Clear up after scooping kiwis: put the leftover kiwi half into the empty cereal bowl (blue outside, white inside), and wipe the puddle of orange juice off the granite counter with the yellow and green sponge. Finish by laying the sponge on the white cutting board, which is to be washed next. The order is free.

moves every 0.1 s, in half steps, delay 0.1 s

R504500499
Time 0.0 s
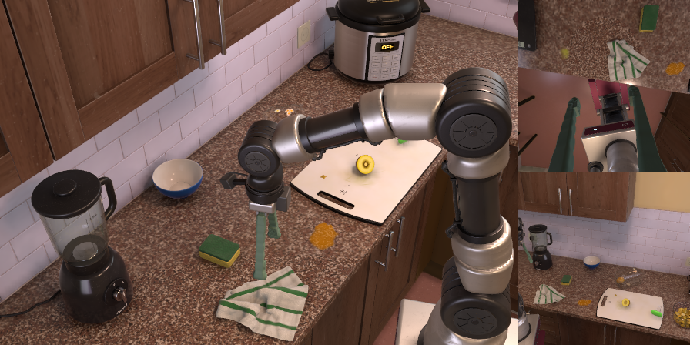C540 R494727455500600500527500596096e577629433

R503502500
R502514499e455526512
R503530497e456544514
R504546499e456556514
R504548499e455554512
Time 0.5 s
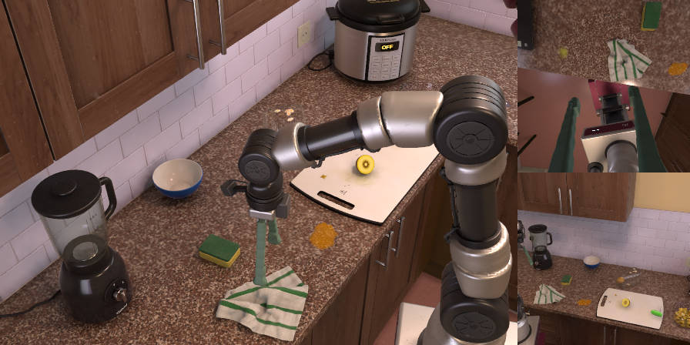C540 R493734455500600500527500596096e577635434

R504546499e455552512
R502538499e458550512
R503536500e458550512
R504536499e458550512
R504538499e458550512
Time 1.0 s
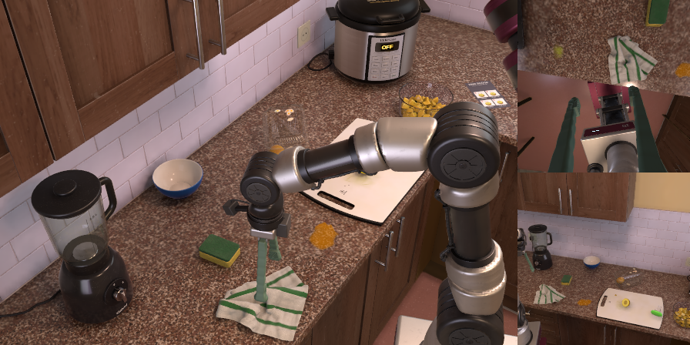C540 R494745455500600500527500596096e576644434

R502536499e458550512
R502526499e462550511
R503510500e462536511
R504500499
hold
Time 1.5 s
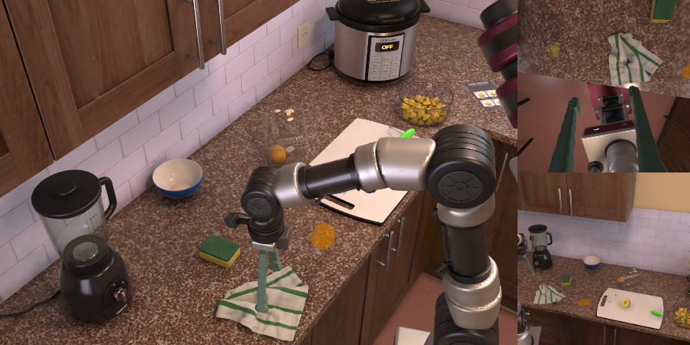C540 R494752455500600500527500596096e577654433

hold
hold
R511500509501502502488
R517502523503504503500
R528506542504508505500
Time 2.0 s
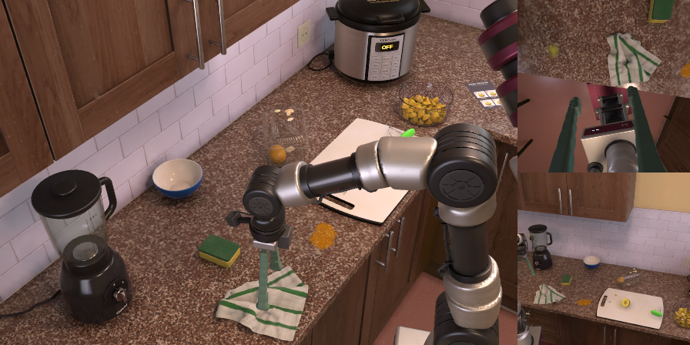C540 R494752456500600500528500596085e577654433

R541510563505512506500
R551510580507514508500
R558510590508516509500
R561512593509518508500
R561514595511518509500
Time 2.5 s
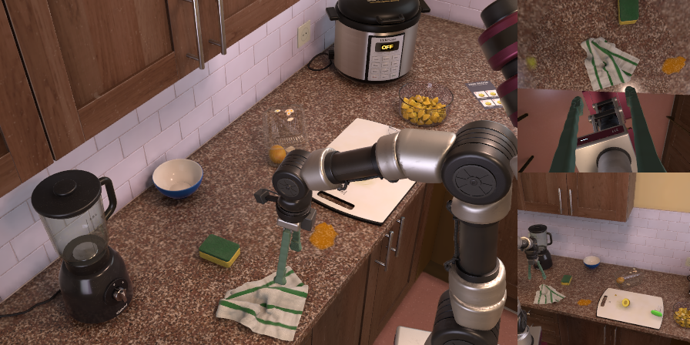C540 R506755476493600506540497592084e584653434

R561512595511518509500
R561512595509518508500
R560512594509518508500
R559514597509518508500
R561512595511518509500
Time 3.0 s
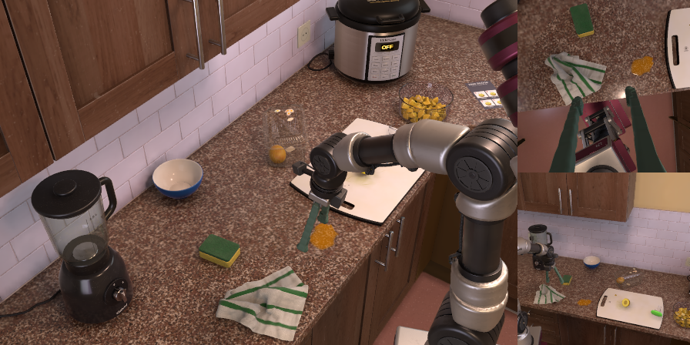C540 R522759505486598516556494583084e588653436

R561512595511518509500
R560512594511518509500
R560514594509518508500
R561514595509518508500
R561512595509518508500
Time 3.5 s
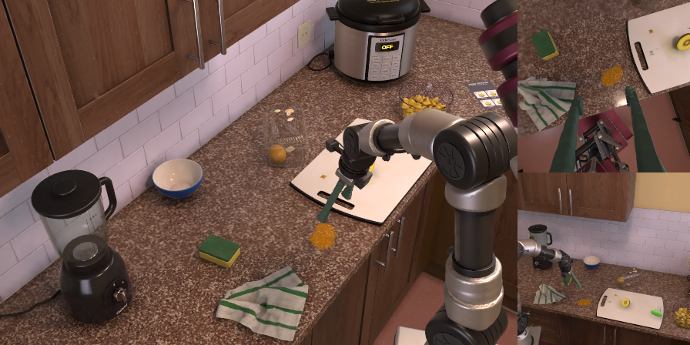C540 R536763528482595525568494573084e585653442

R562512597511518509500
R561514595511518509500
R561514595509518511500
R560514594509518511500
R561514595509518508500
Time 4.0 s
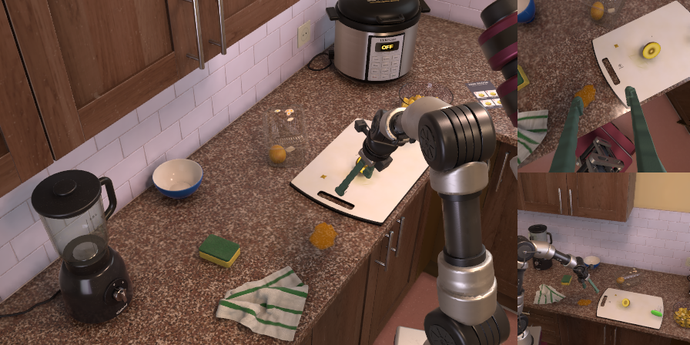C540 R551766555479591536580495560084e581657456

R561514595509518508500
R560514594511516509500
R562514594511518509500
R561518595511518509500
R548526593511516509500
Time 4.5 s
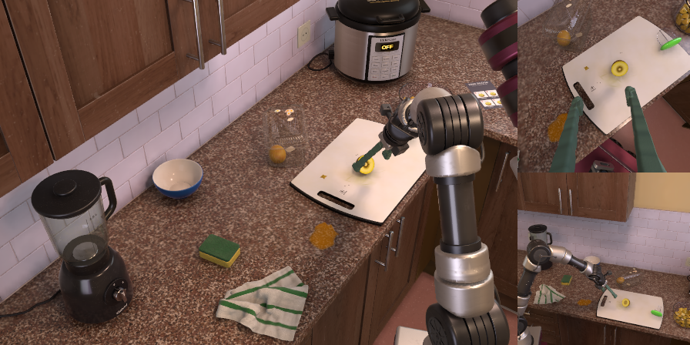C540 R567770581479586546589498545084e584664475

R533542588507512508500
R517554575504508505500
R503552553
R493542532
R493522514
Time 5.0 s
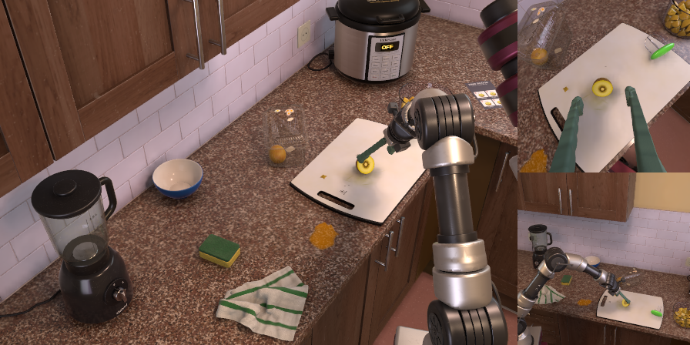C540 R573782601479583551593501538084e588676494

R498508504
hold
hold
hold
R503502497
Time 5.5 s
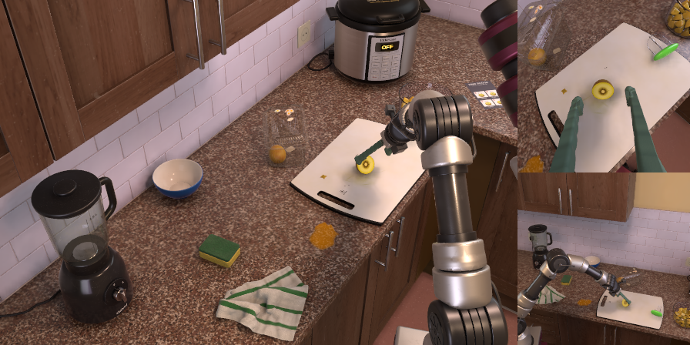C540 R572784602479583552593500538084e588678496

R502506499
R500510503500498500500
R497520508500496500500
R495532512500494500500
R493536516
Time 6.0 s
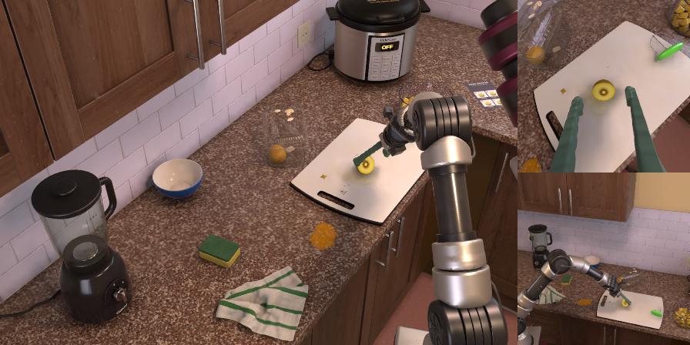C540 R571788604478583551592500540084e588680498

R492536518501498502500
R493534519
R494536518
R496530517
R498520510
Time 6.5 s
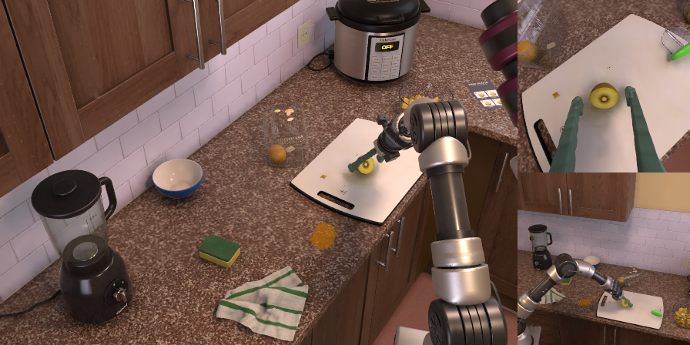C540 R568797609477583551591500541084e589687505

R500510506
R501504502
hold
hold
hold
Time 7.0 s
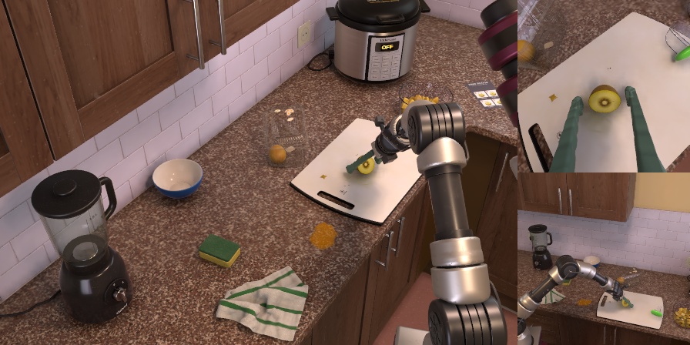C540 R567799611477583551591500541084e589690507

hold
hold
R507500496
hold
hold
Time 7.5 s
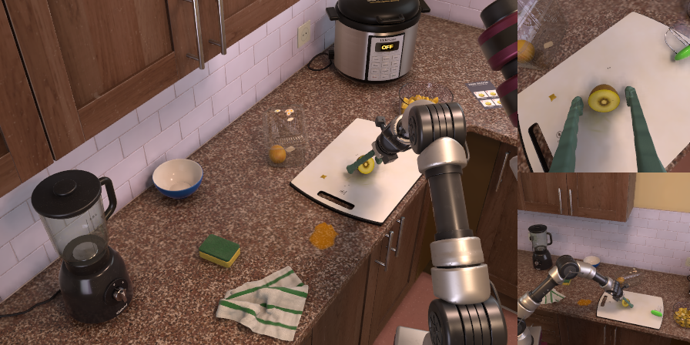C540 R568799610477583551591500541084e589690507

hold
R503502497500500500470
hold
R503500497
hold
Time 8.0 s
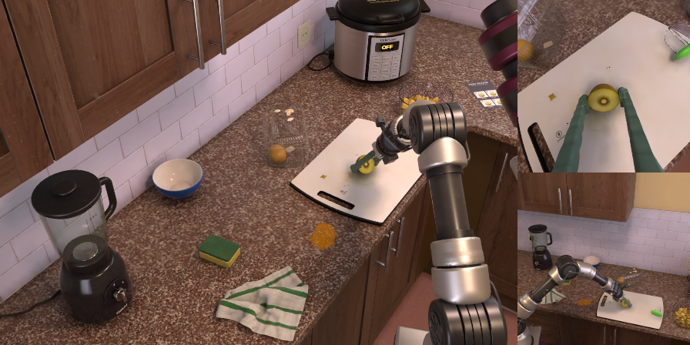C540 R568800610477583551591500541057e589690507

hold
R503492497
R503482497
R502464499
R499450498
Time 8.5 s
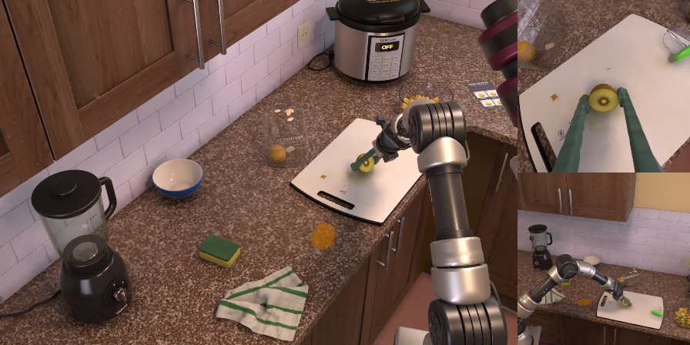C540 R567797610477583551591500541056e588689506

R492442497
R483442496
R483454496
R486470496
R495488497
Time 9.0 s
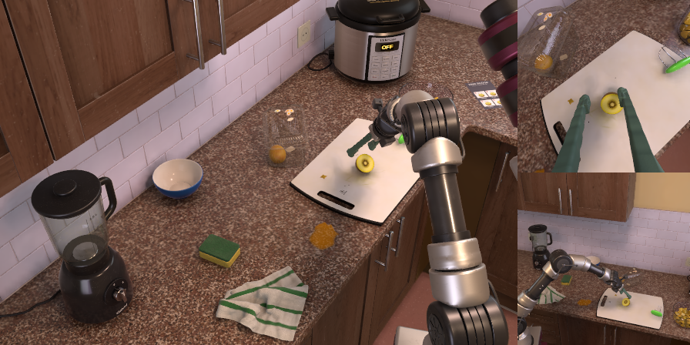C540 R563783610477583551591500541056e583683500

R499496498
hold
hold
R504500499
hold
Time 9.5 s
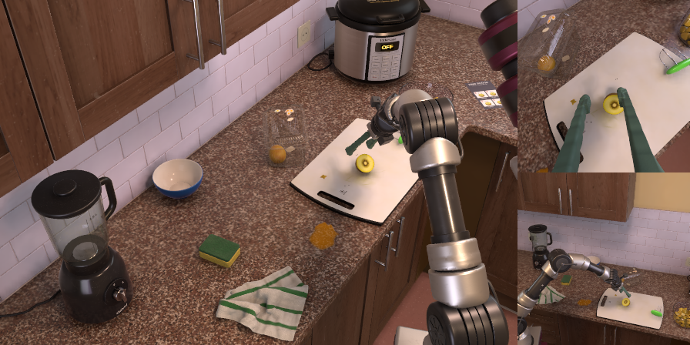C540 R562782610477583551591500541054e582682500

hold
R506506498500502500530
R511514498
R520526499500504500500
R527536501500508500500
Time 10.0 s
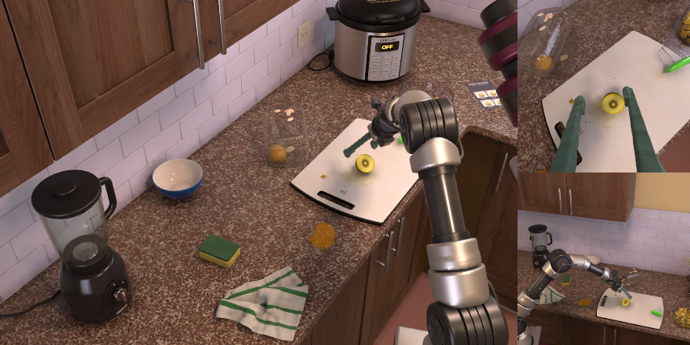C540 R564784610478583552592500540084e582682500

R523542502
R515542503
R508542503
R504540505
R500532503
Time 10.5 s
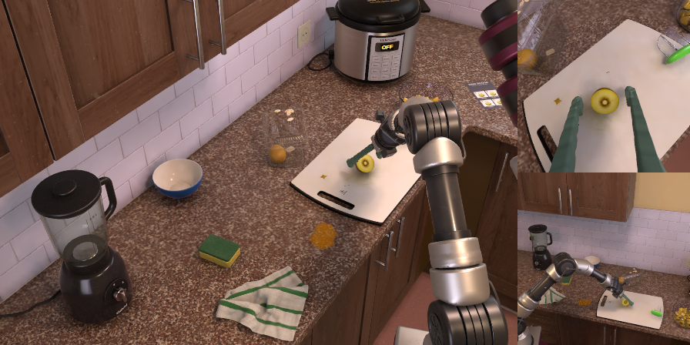C540 R567795611479583552593500537084e585687504

R501522502
R504510499
hold
hold
hold
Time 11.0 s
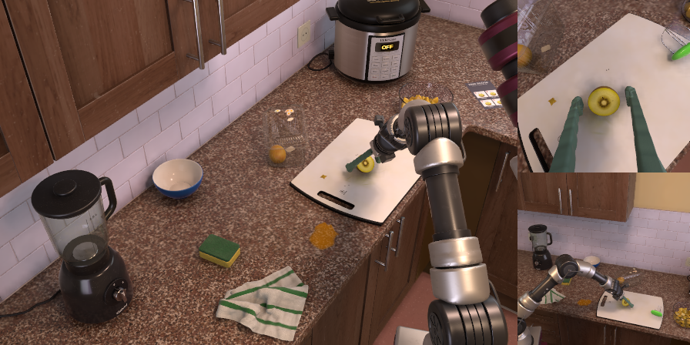C540 R567799611479583552593500537084e587690507

R503500497500500500470
hold
hold
hold
R504496499
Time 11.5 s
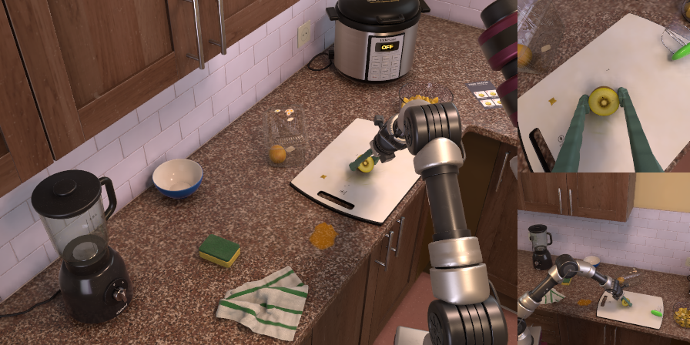C540 R567799611479583552593499537056e586690507

R504488499
R502474499
R500456497
R495444497
R486440496
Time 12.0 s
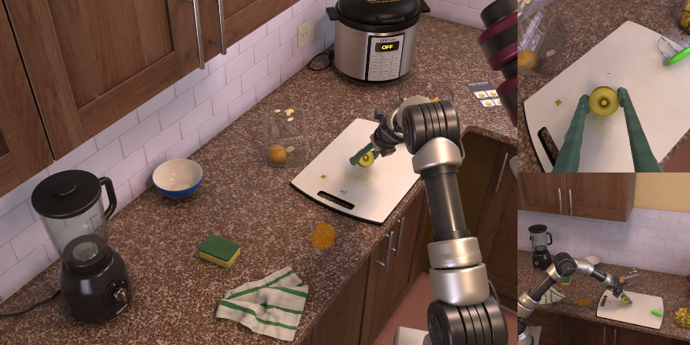C540 R567792611479583552593500537055e585687505

R483448496
R485464495
R490478498
R497490500
hold
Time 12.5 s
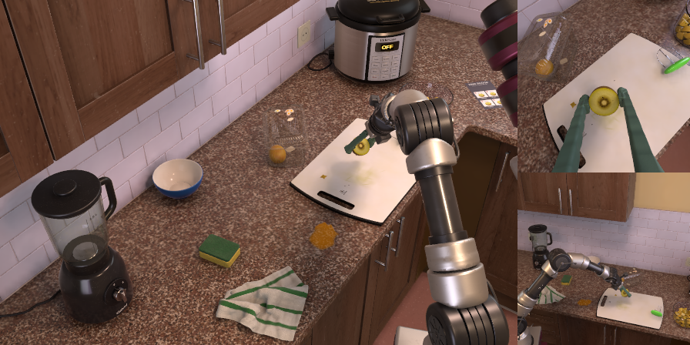C540 R562781611480583552593499537055e580682500

hold
R495494497501500502500
R483484496501498502500
R465470493503496503500
R448458492504494505500
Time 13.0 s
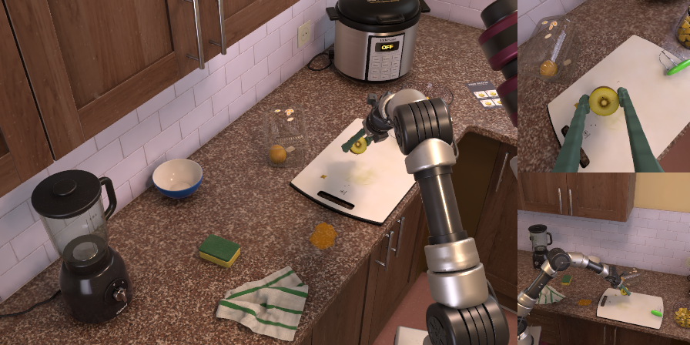C540 R559779610479582553592500538055e579682499

R427456489505492503500
R413460488505492503500
R399472487507490505500
R395486485507490505500
R399496487507492505500
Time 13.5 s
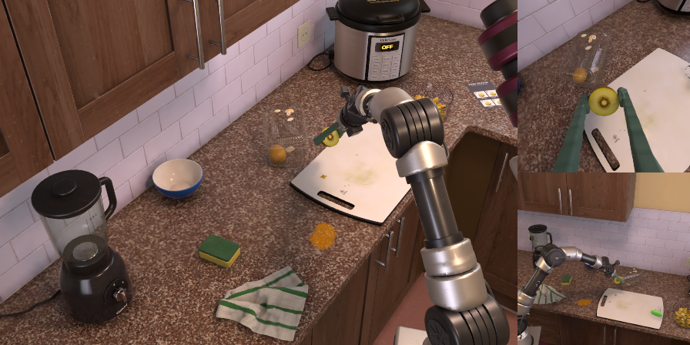C540 R536770607471579555589501545055e572678493

R396498486507490505500
R396500486507490505500e429530503
R395500485507490505500e425534501
R395498485507490505500e428536502
R396498484507490508500e429542503
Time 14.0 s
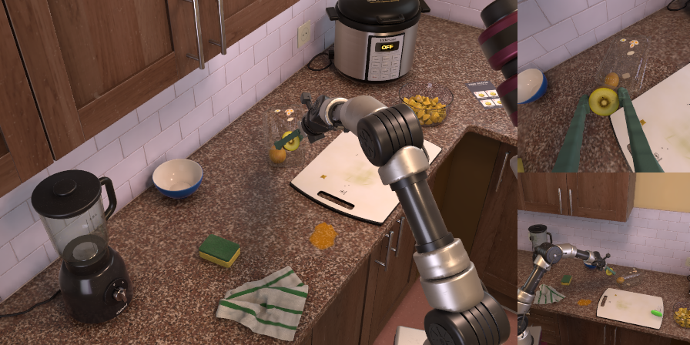C540 R506769603464574556585501553055e561680490

R398498485508490506500e427544504
R398498485507490505500
R396498486507490505500
R399500487507492505500
R400500485507492505500
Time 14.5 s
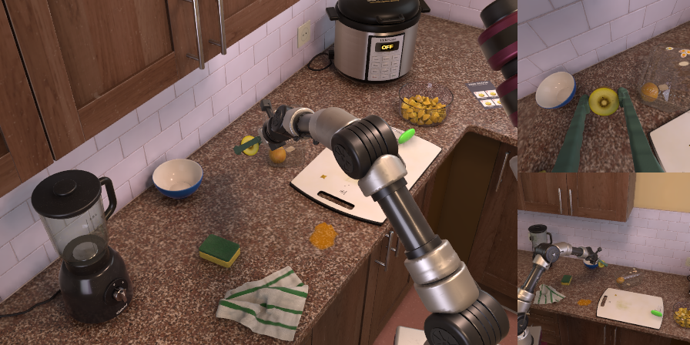C540 R477769600456569557580501560055e549686489

R398498485508490506500
R398498485508490506500
R400498485507490505500
R403500486507490505500
R405506487508492506500
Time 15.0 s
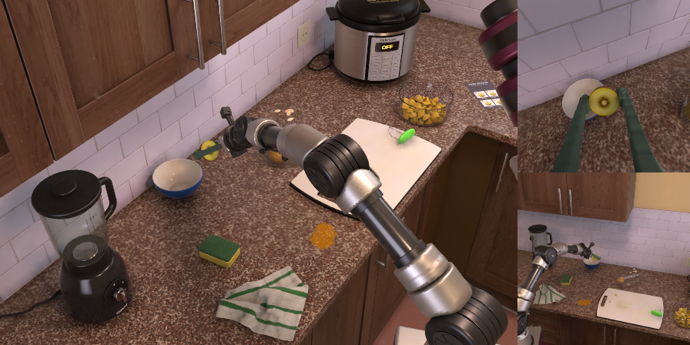C540 R445769595447564556573500568055e532700488

R417526492505494506500
R431550496504496505500
R457574505
R481584508
R498576510
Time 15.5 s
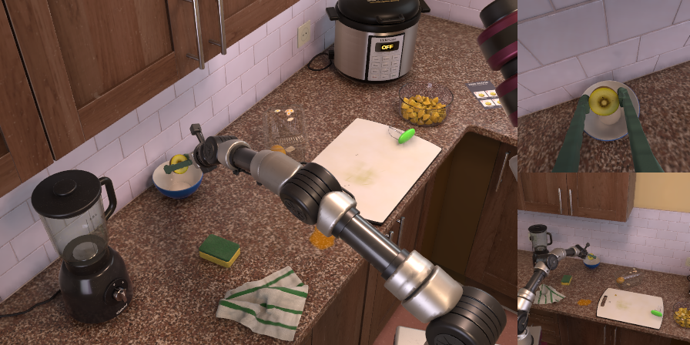C540 R427785595444561556571500570055e522720491

R507560508501500502500
R510544502
R513536500
R514522498
R516514497
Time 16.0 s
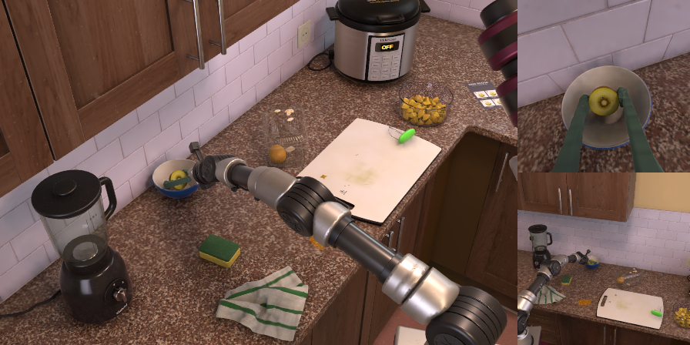C540 R426797597444561556571500571055e521729494

R516504497
hold
R516496497
hold
hold
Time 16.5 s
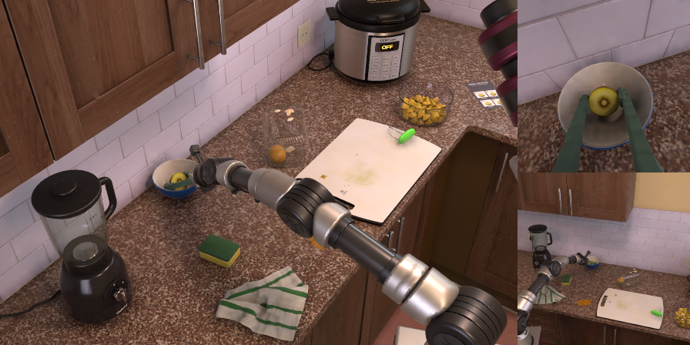C540 R426799596444561556571500571055e521731494

hold
R516494497
hold
hold
hold
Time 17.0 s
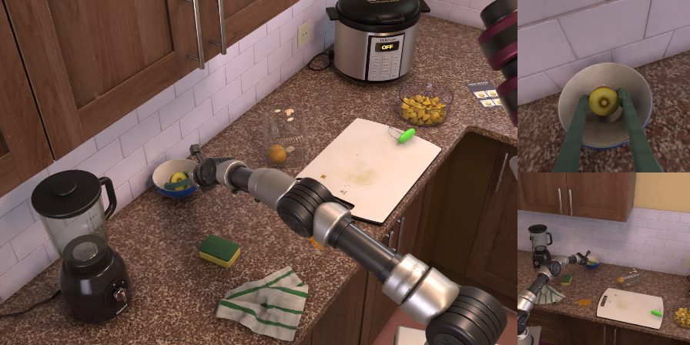C540 R426798597444561556571500571055e521730494

R516496497500500500505
hold
hold
hold
hold
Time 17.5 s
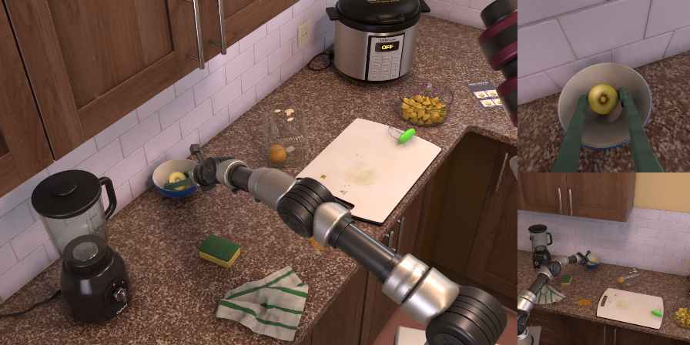C540 R426798597444561556571499571060e521730494

hold
hold
R516488494
R521474490
R525454483497500500500
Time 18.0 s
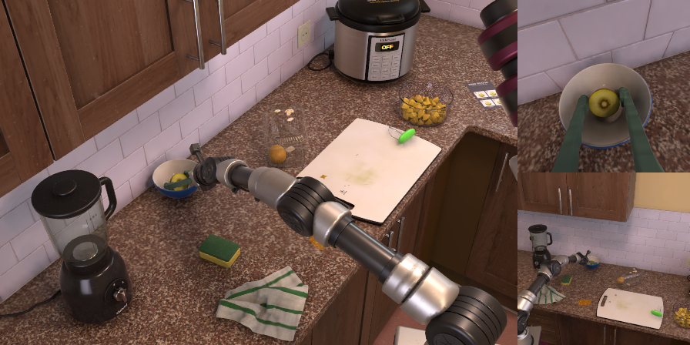C540 R426797596444561556571499571060e521730494

R531436478493498492500
R536426469487494485500
R540424455480492477500
R547442436479490473500
R550464417478490471500e482498476
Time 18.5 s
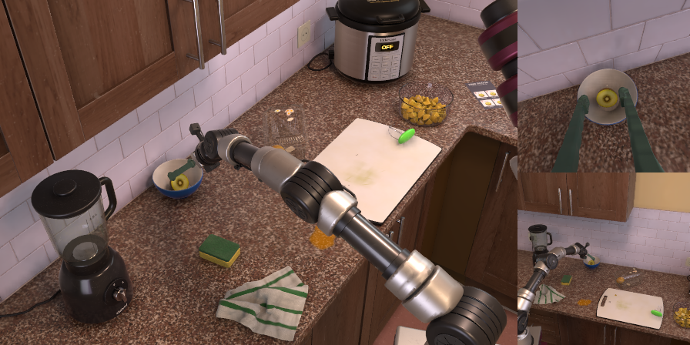C540 R433780588450573547567498574060e523715490

R551486409478492471500e479502476
R547498401478490471500e479504476
R550504402478490471500
R549504400478490471500
R547506399477490470500
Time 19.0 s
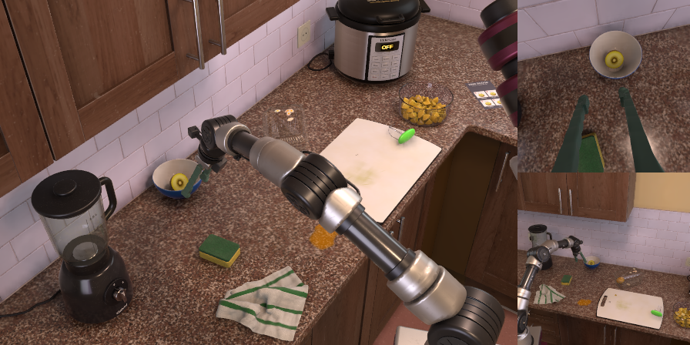C540 R445778564468591528559497580060e523701478

R549504400477490470500
R549504400477490470500
R548504403477490470500
R543504413479490473500
R537508426483492477500
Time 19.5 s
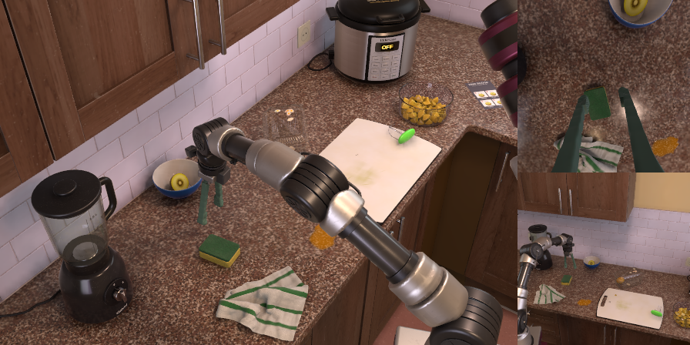C540 R457779539491599507551498586060e523694469

R525518449488496486500
R513526473493498492500
R508520491
R505508496
hold
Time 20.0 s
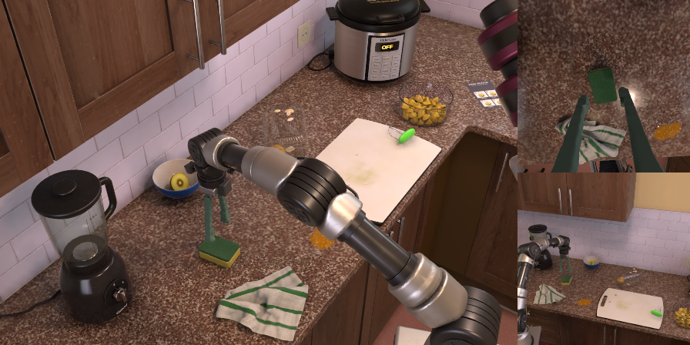C540 R461783530500600500548500588060e521694466

R504500499
hold
hold
R503506497500500500525
R503518497
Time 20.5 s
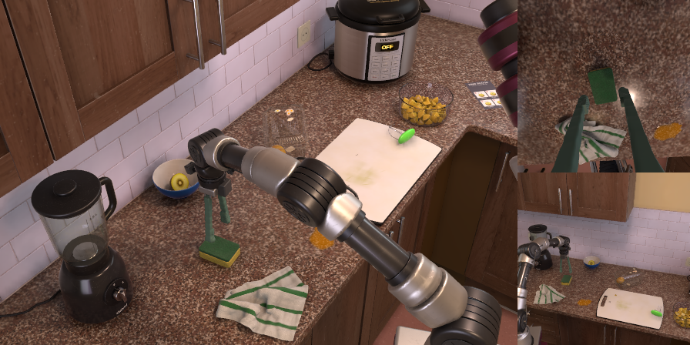C540 R461784530500600500548500588061e521694466

R502536499
R502548499
R504550499
R504548499
R503544500
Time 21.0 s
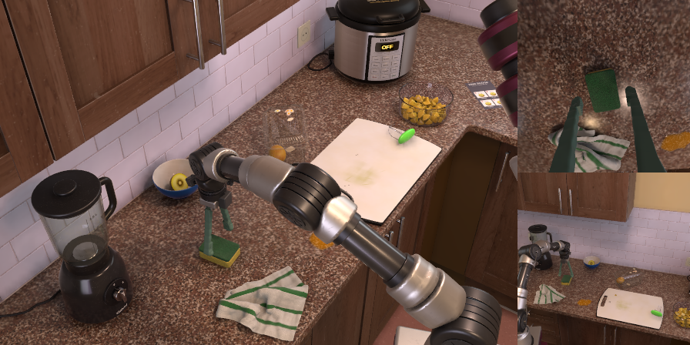C540 R461795530501600500548500588085e519698467

R503538500
R504530499e472554511
R504520499
R503510497
hold
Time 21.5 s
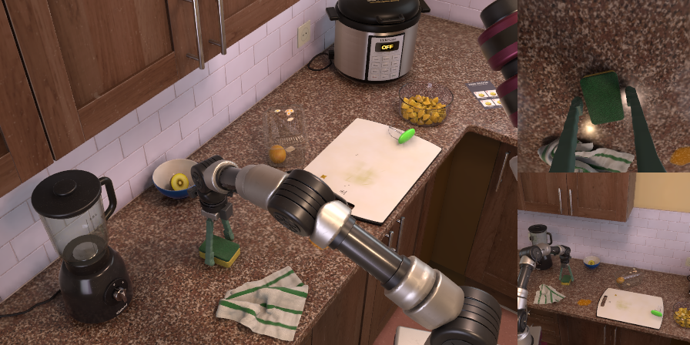C540 R461804530501600500548500588085e516702468

hold
hold
R503498497501500502460
R504498499501500502460
R504498499500500500460
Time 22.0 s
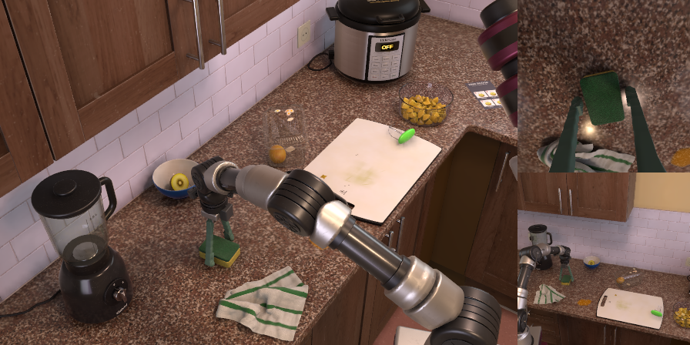C540 R461804530500600500548500588079e516702468

hold
R504500499500500500495
hold
R503494497
R504486499
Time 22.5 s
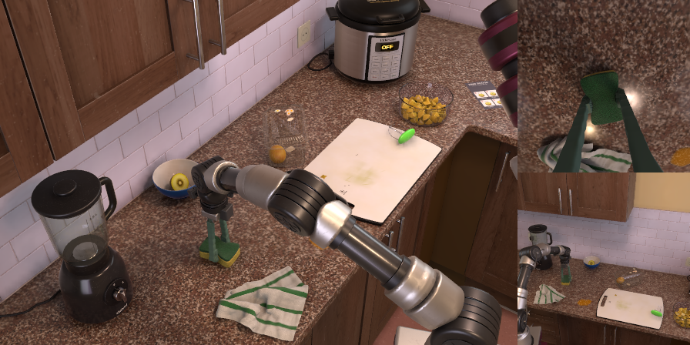C540 R461804530500600500548500588045e516702468

R507472499
R514456501
R527450503
R543458508
R550468509
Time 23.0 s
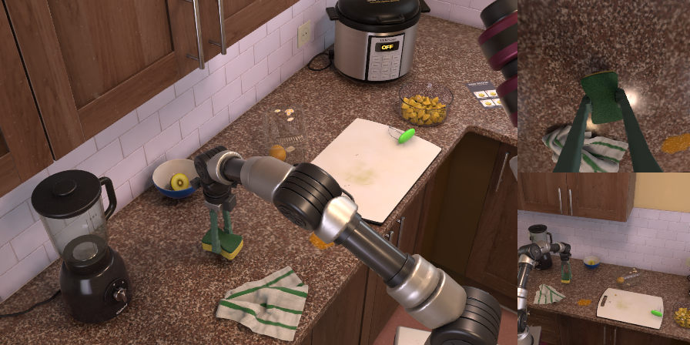C540 R464795530500600500548500588044e519697467

R543480508
R530490504
R514494501
hold
hold
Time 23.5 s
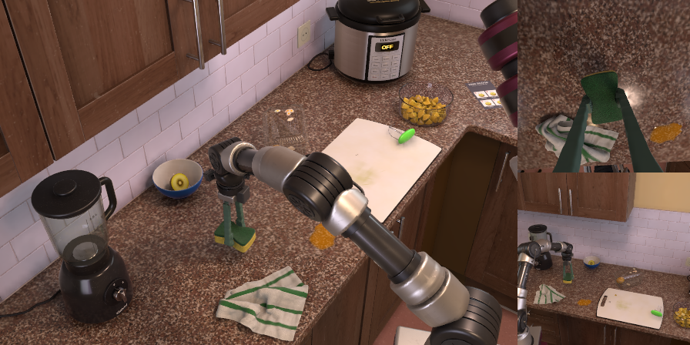C540 R472791532500600500548500588044e524691467

hold
R515498503
R528500508
R551498517
R572498525
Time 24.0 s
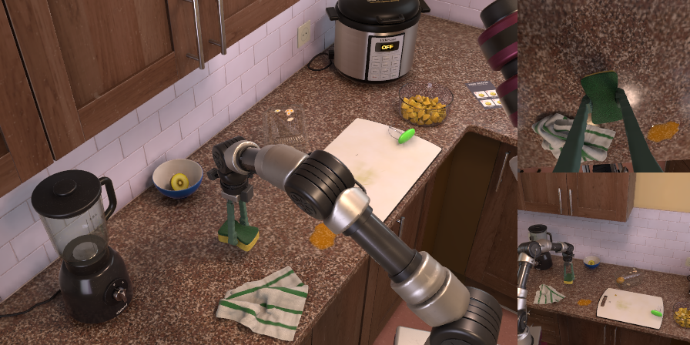C540 R475792533500600500548500588044e525690467

R591498535
R602500539
R609500541
R609500541e516508534
R608500539e514512535
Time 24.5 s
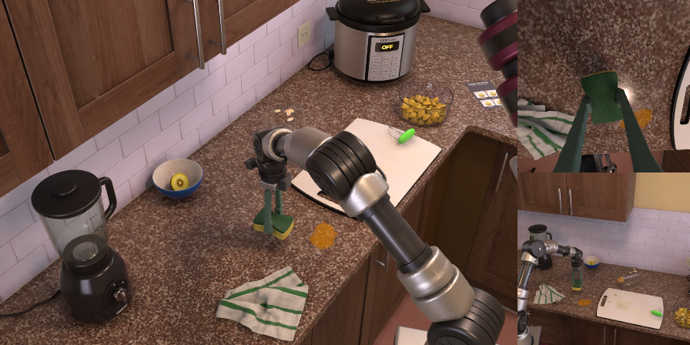C540 R503792545500600500548500588044e537683474

R606500541e518512537
R606500541e521514540
R599504536e515516539
R584520530
R565538523
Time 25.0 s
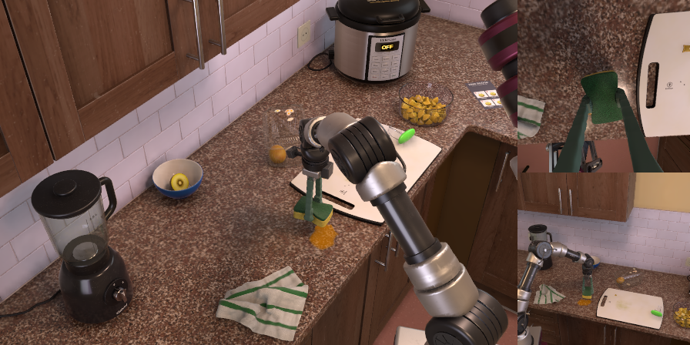C540 R527793555500600500548500588044e546681480

R537550513
R514548504
R501534489
R496520474
R492508460
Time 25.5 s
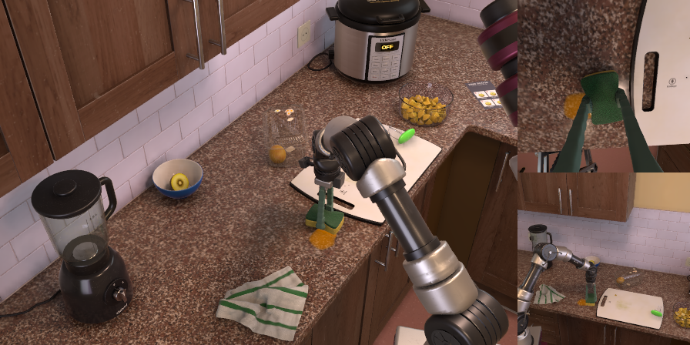C540 R533804556500600500548500588045e548685487

R487504445
R483502441
R485502439
R486502441
R487502442
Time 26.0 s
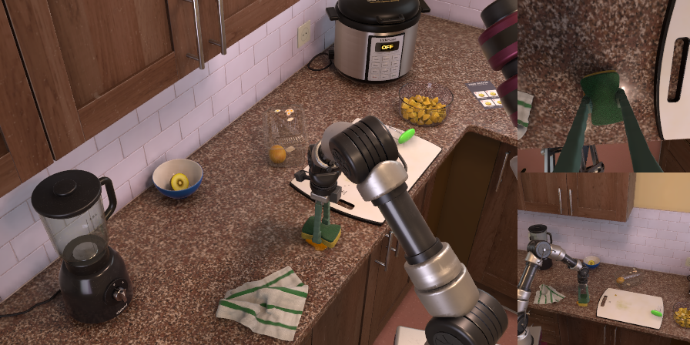C540 R530805543500600501548499588045e546679479

R493502448
R503502461
R512500487e477516501
R520502511e477524517
R523502536e479532531
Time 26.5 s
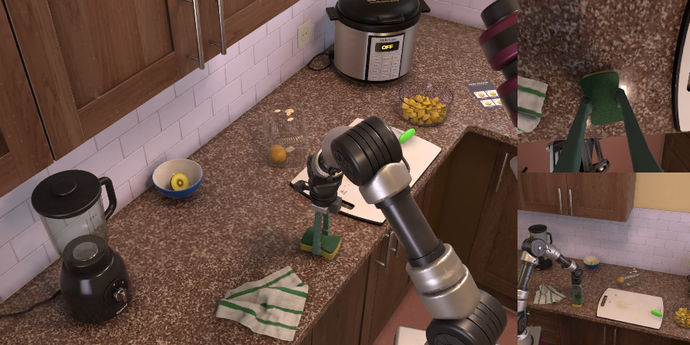C540 R529804535500600501548499588044e547675473

R523502551e481538540
R523500557e481542543
R520500557e481542543
R519500555e483542541
R520502554e483544541
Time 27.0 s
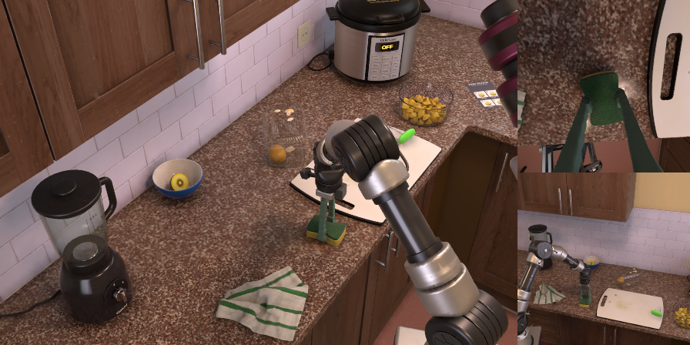C540 R534804548500600500548500588044e548680481

R518502545
R512500532
R508500519
hold
hold
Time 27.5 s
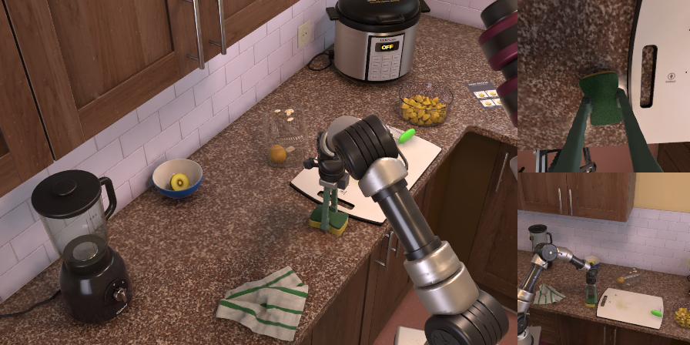C540 R536805557500600500548500588044e549684487

hold
R503492500
R503480500
R504458502
R507442505
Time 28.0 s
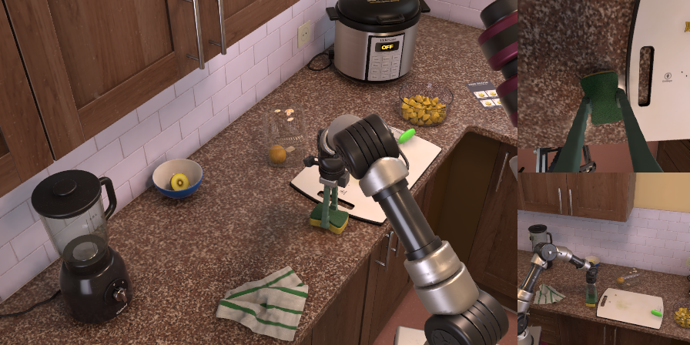C540 R537802557500600500548500588044e549684486

R516442518
R527454535
R543474556
R554490572
R561498580
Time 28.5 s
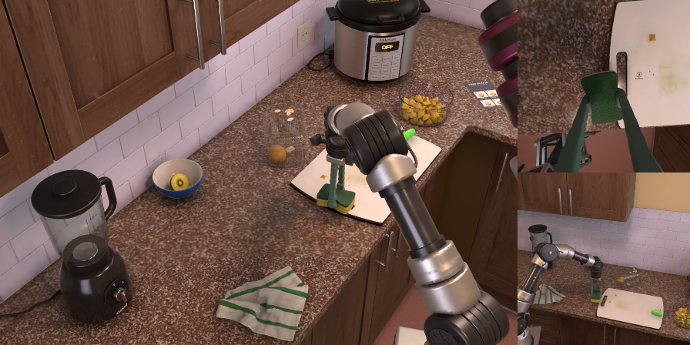C540 R543790566500600500548500588044e553682487

R560500583
R560500583
R559502581e513576568
R553508571
R544518557
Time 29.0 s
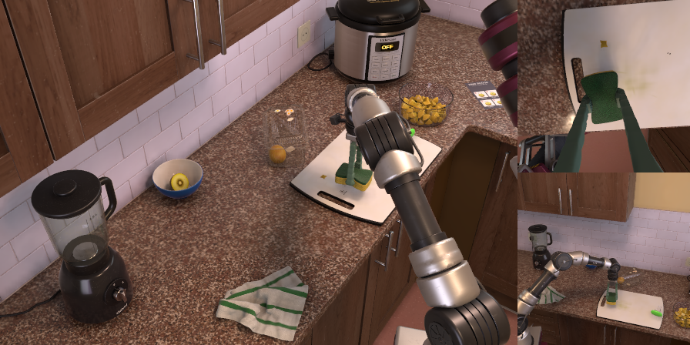C540 R558791589500600499548500588044e562695505

R528532536
R516542518
R507536505
R504524502
R504512499
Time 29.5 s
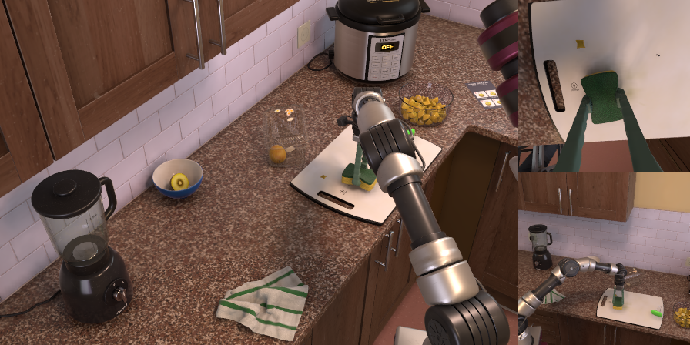C540 R563800596500600500548500588044e566706513

hold
hold
hold
hold
R503500497500500500540
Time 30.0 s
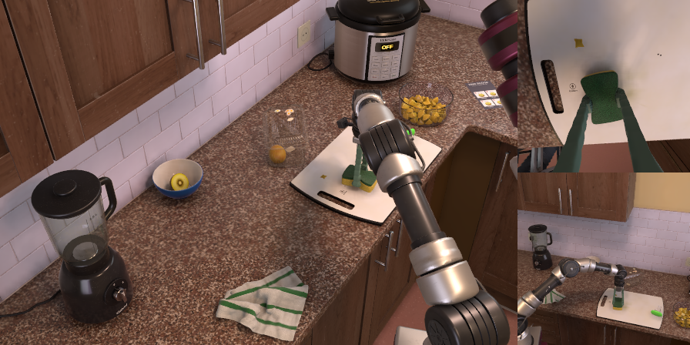C540 R563801596500600500548500588044e566706514

R503500497500500500540
R502500499500500500540
R502498499500500500526
hold
hold
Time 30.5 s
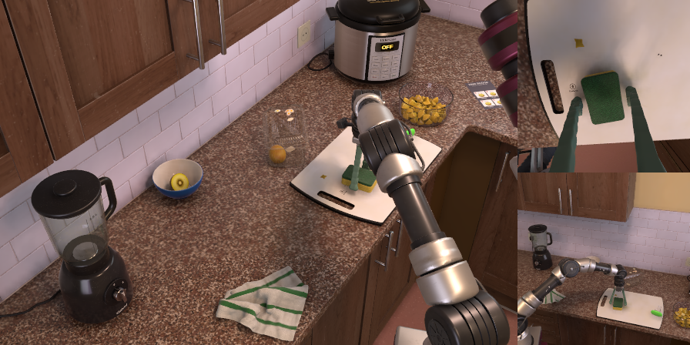C540 R563801596501600500548500588086e566706514

R504498499
R503490497
R505478496
R503458492
R504440486
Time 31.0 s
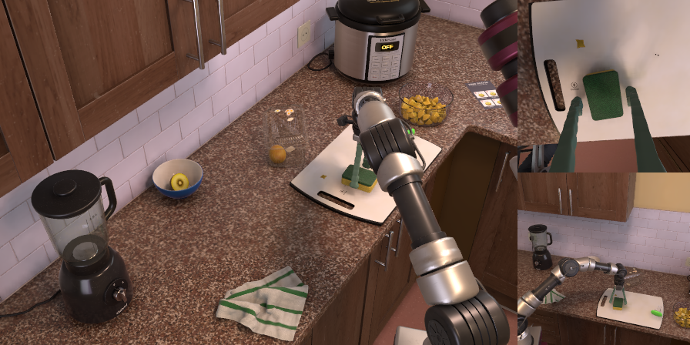C540 R563798596501600500548500588086e566705513

R506422474
R510416462
R510426457
R509440461
R508458472
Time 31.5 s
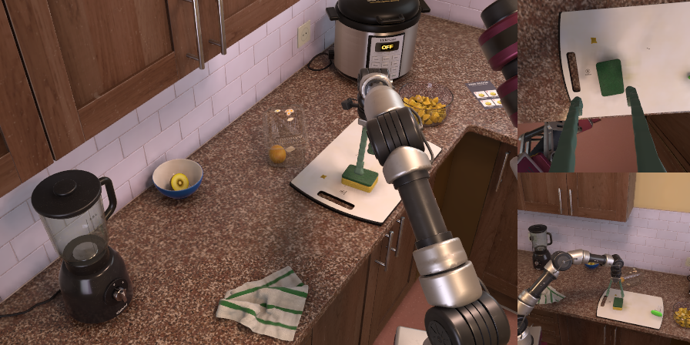C540 R564778588500600501548499588086e567692504

R507474484
R503488492
hold
hold
hold
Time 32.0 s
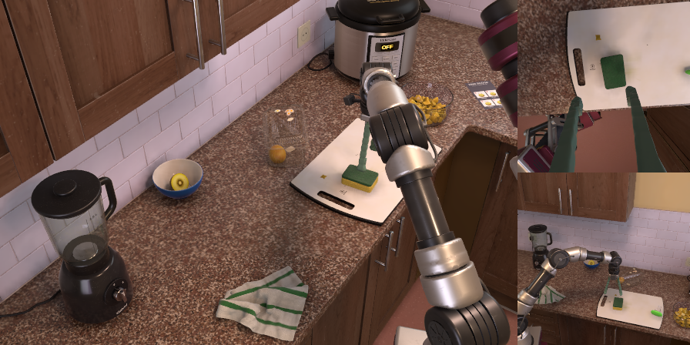C540 R565773585500600500548500588086e567687500

hold
hold
R503500500
hold
hold
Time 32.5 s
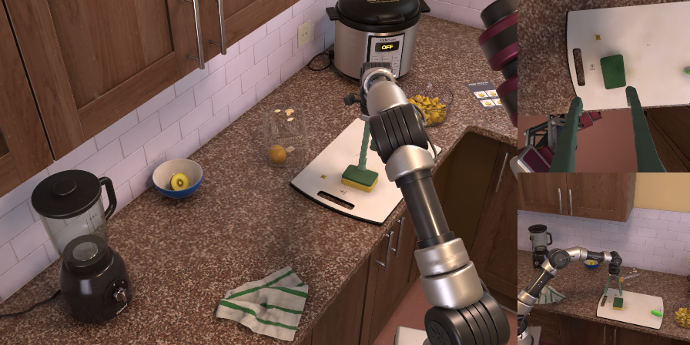C540 R565773585501600500548500588086e567687500

hold
hold
hold
hold
hold
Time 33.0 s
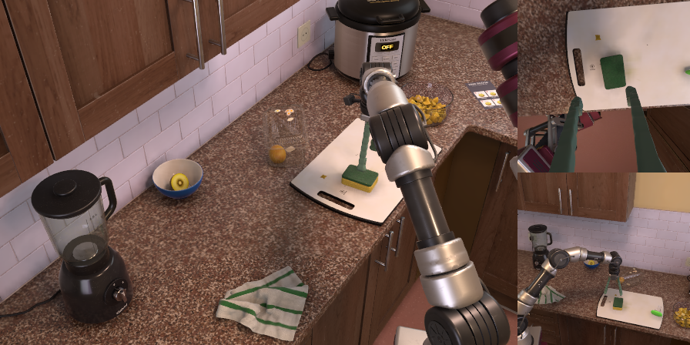C540 R565773585500600500548500588086e567687500

hold
hold
hold
hold
hold
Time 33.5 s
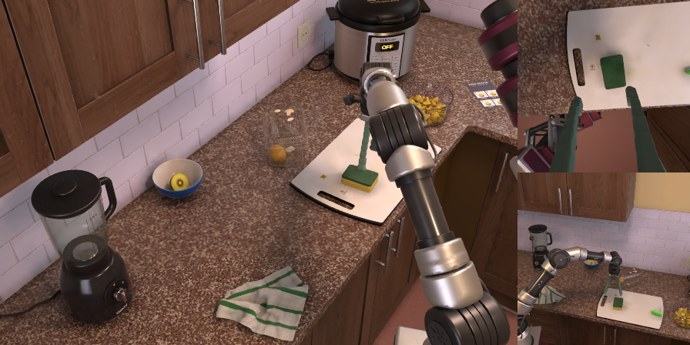C540 R565773585500600500548500588086e567687500

hold
hold
hold
hold
hold
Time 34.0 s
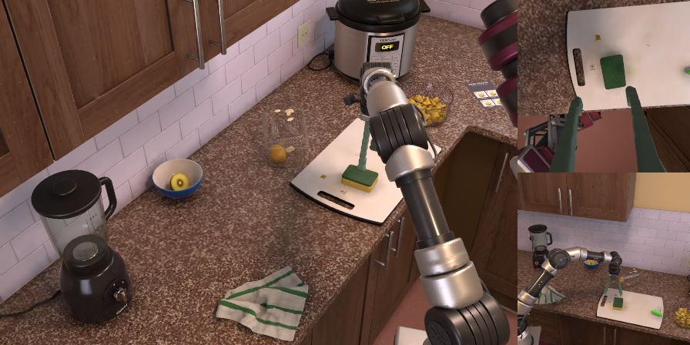C540 R565773585500600500548500588086e567687500

done
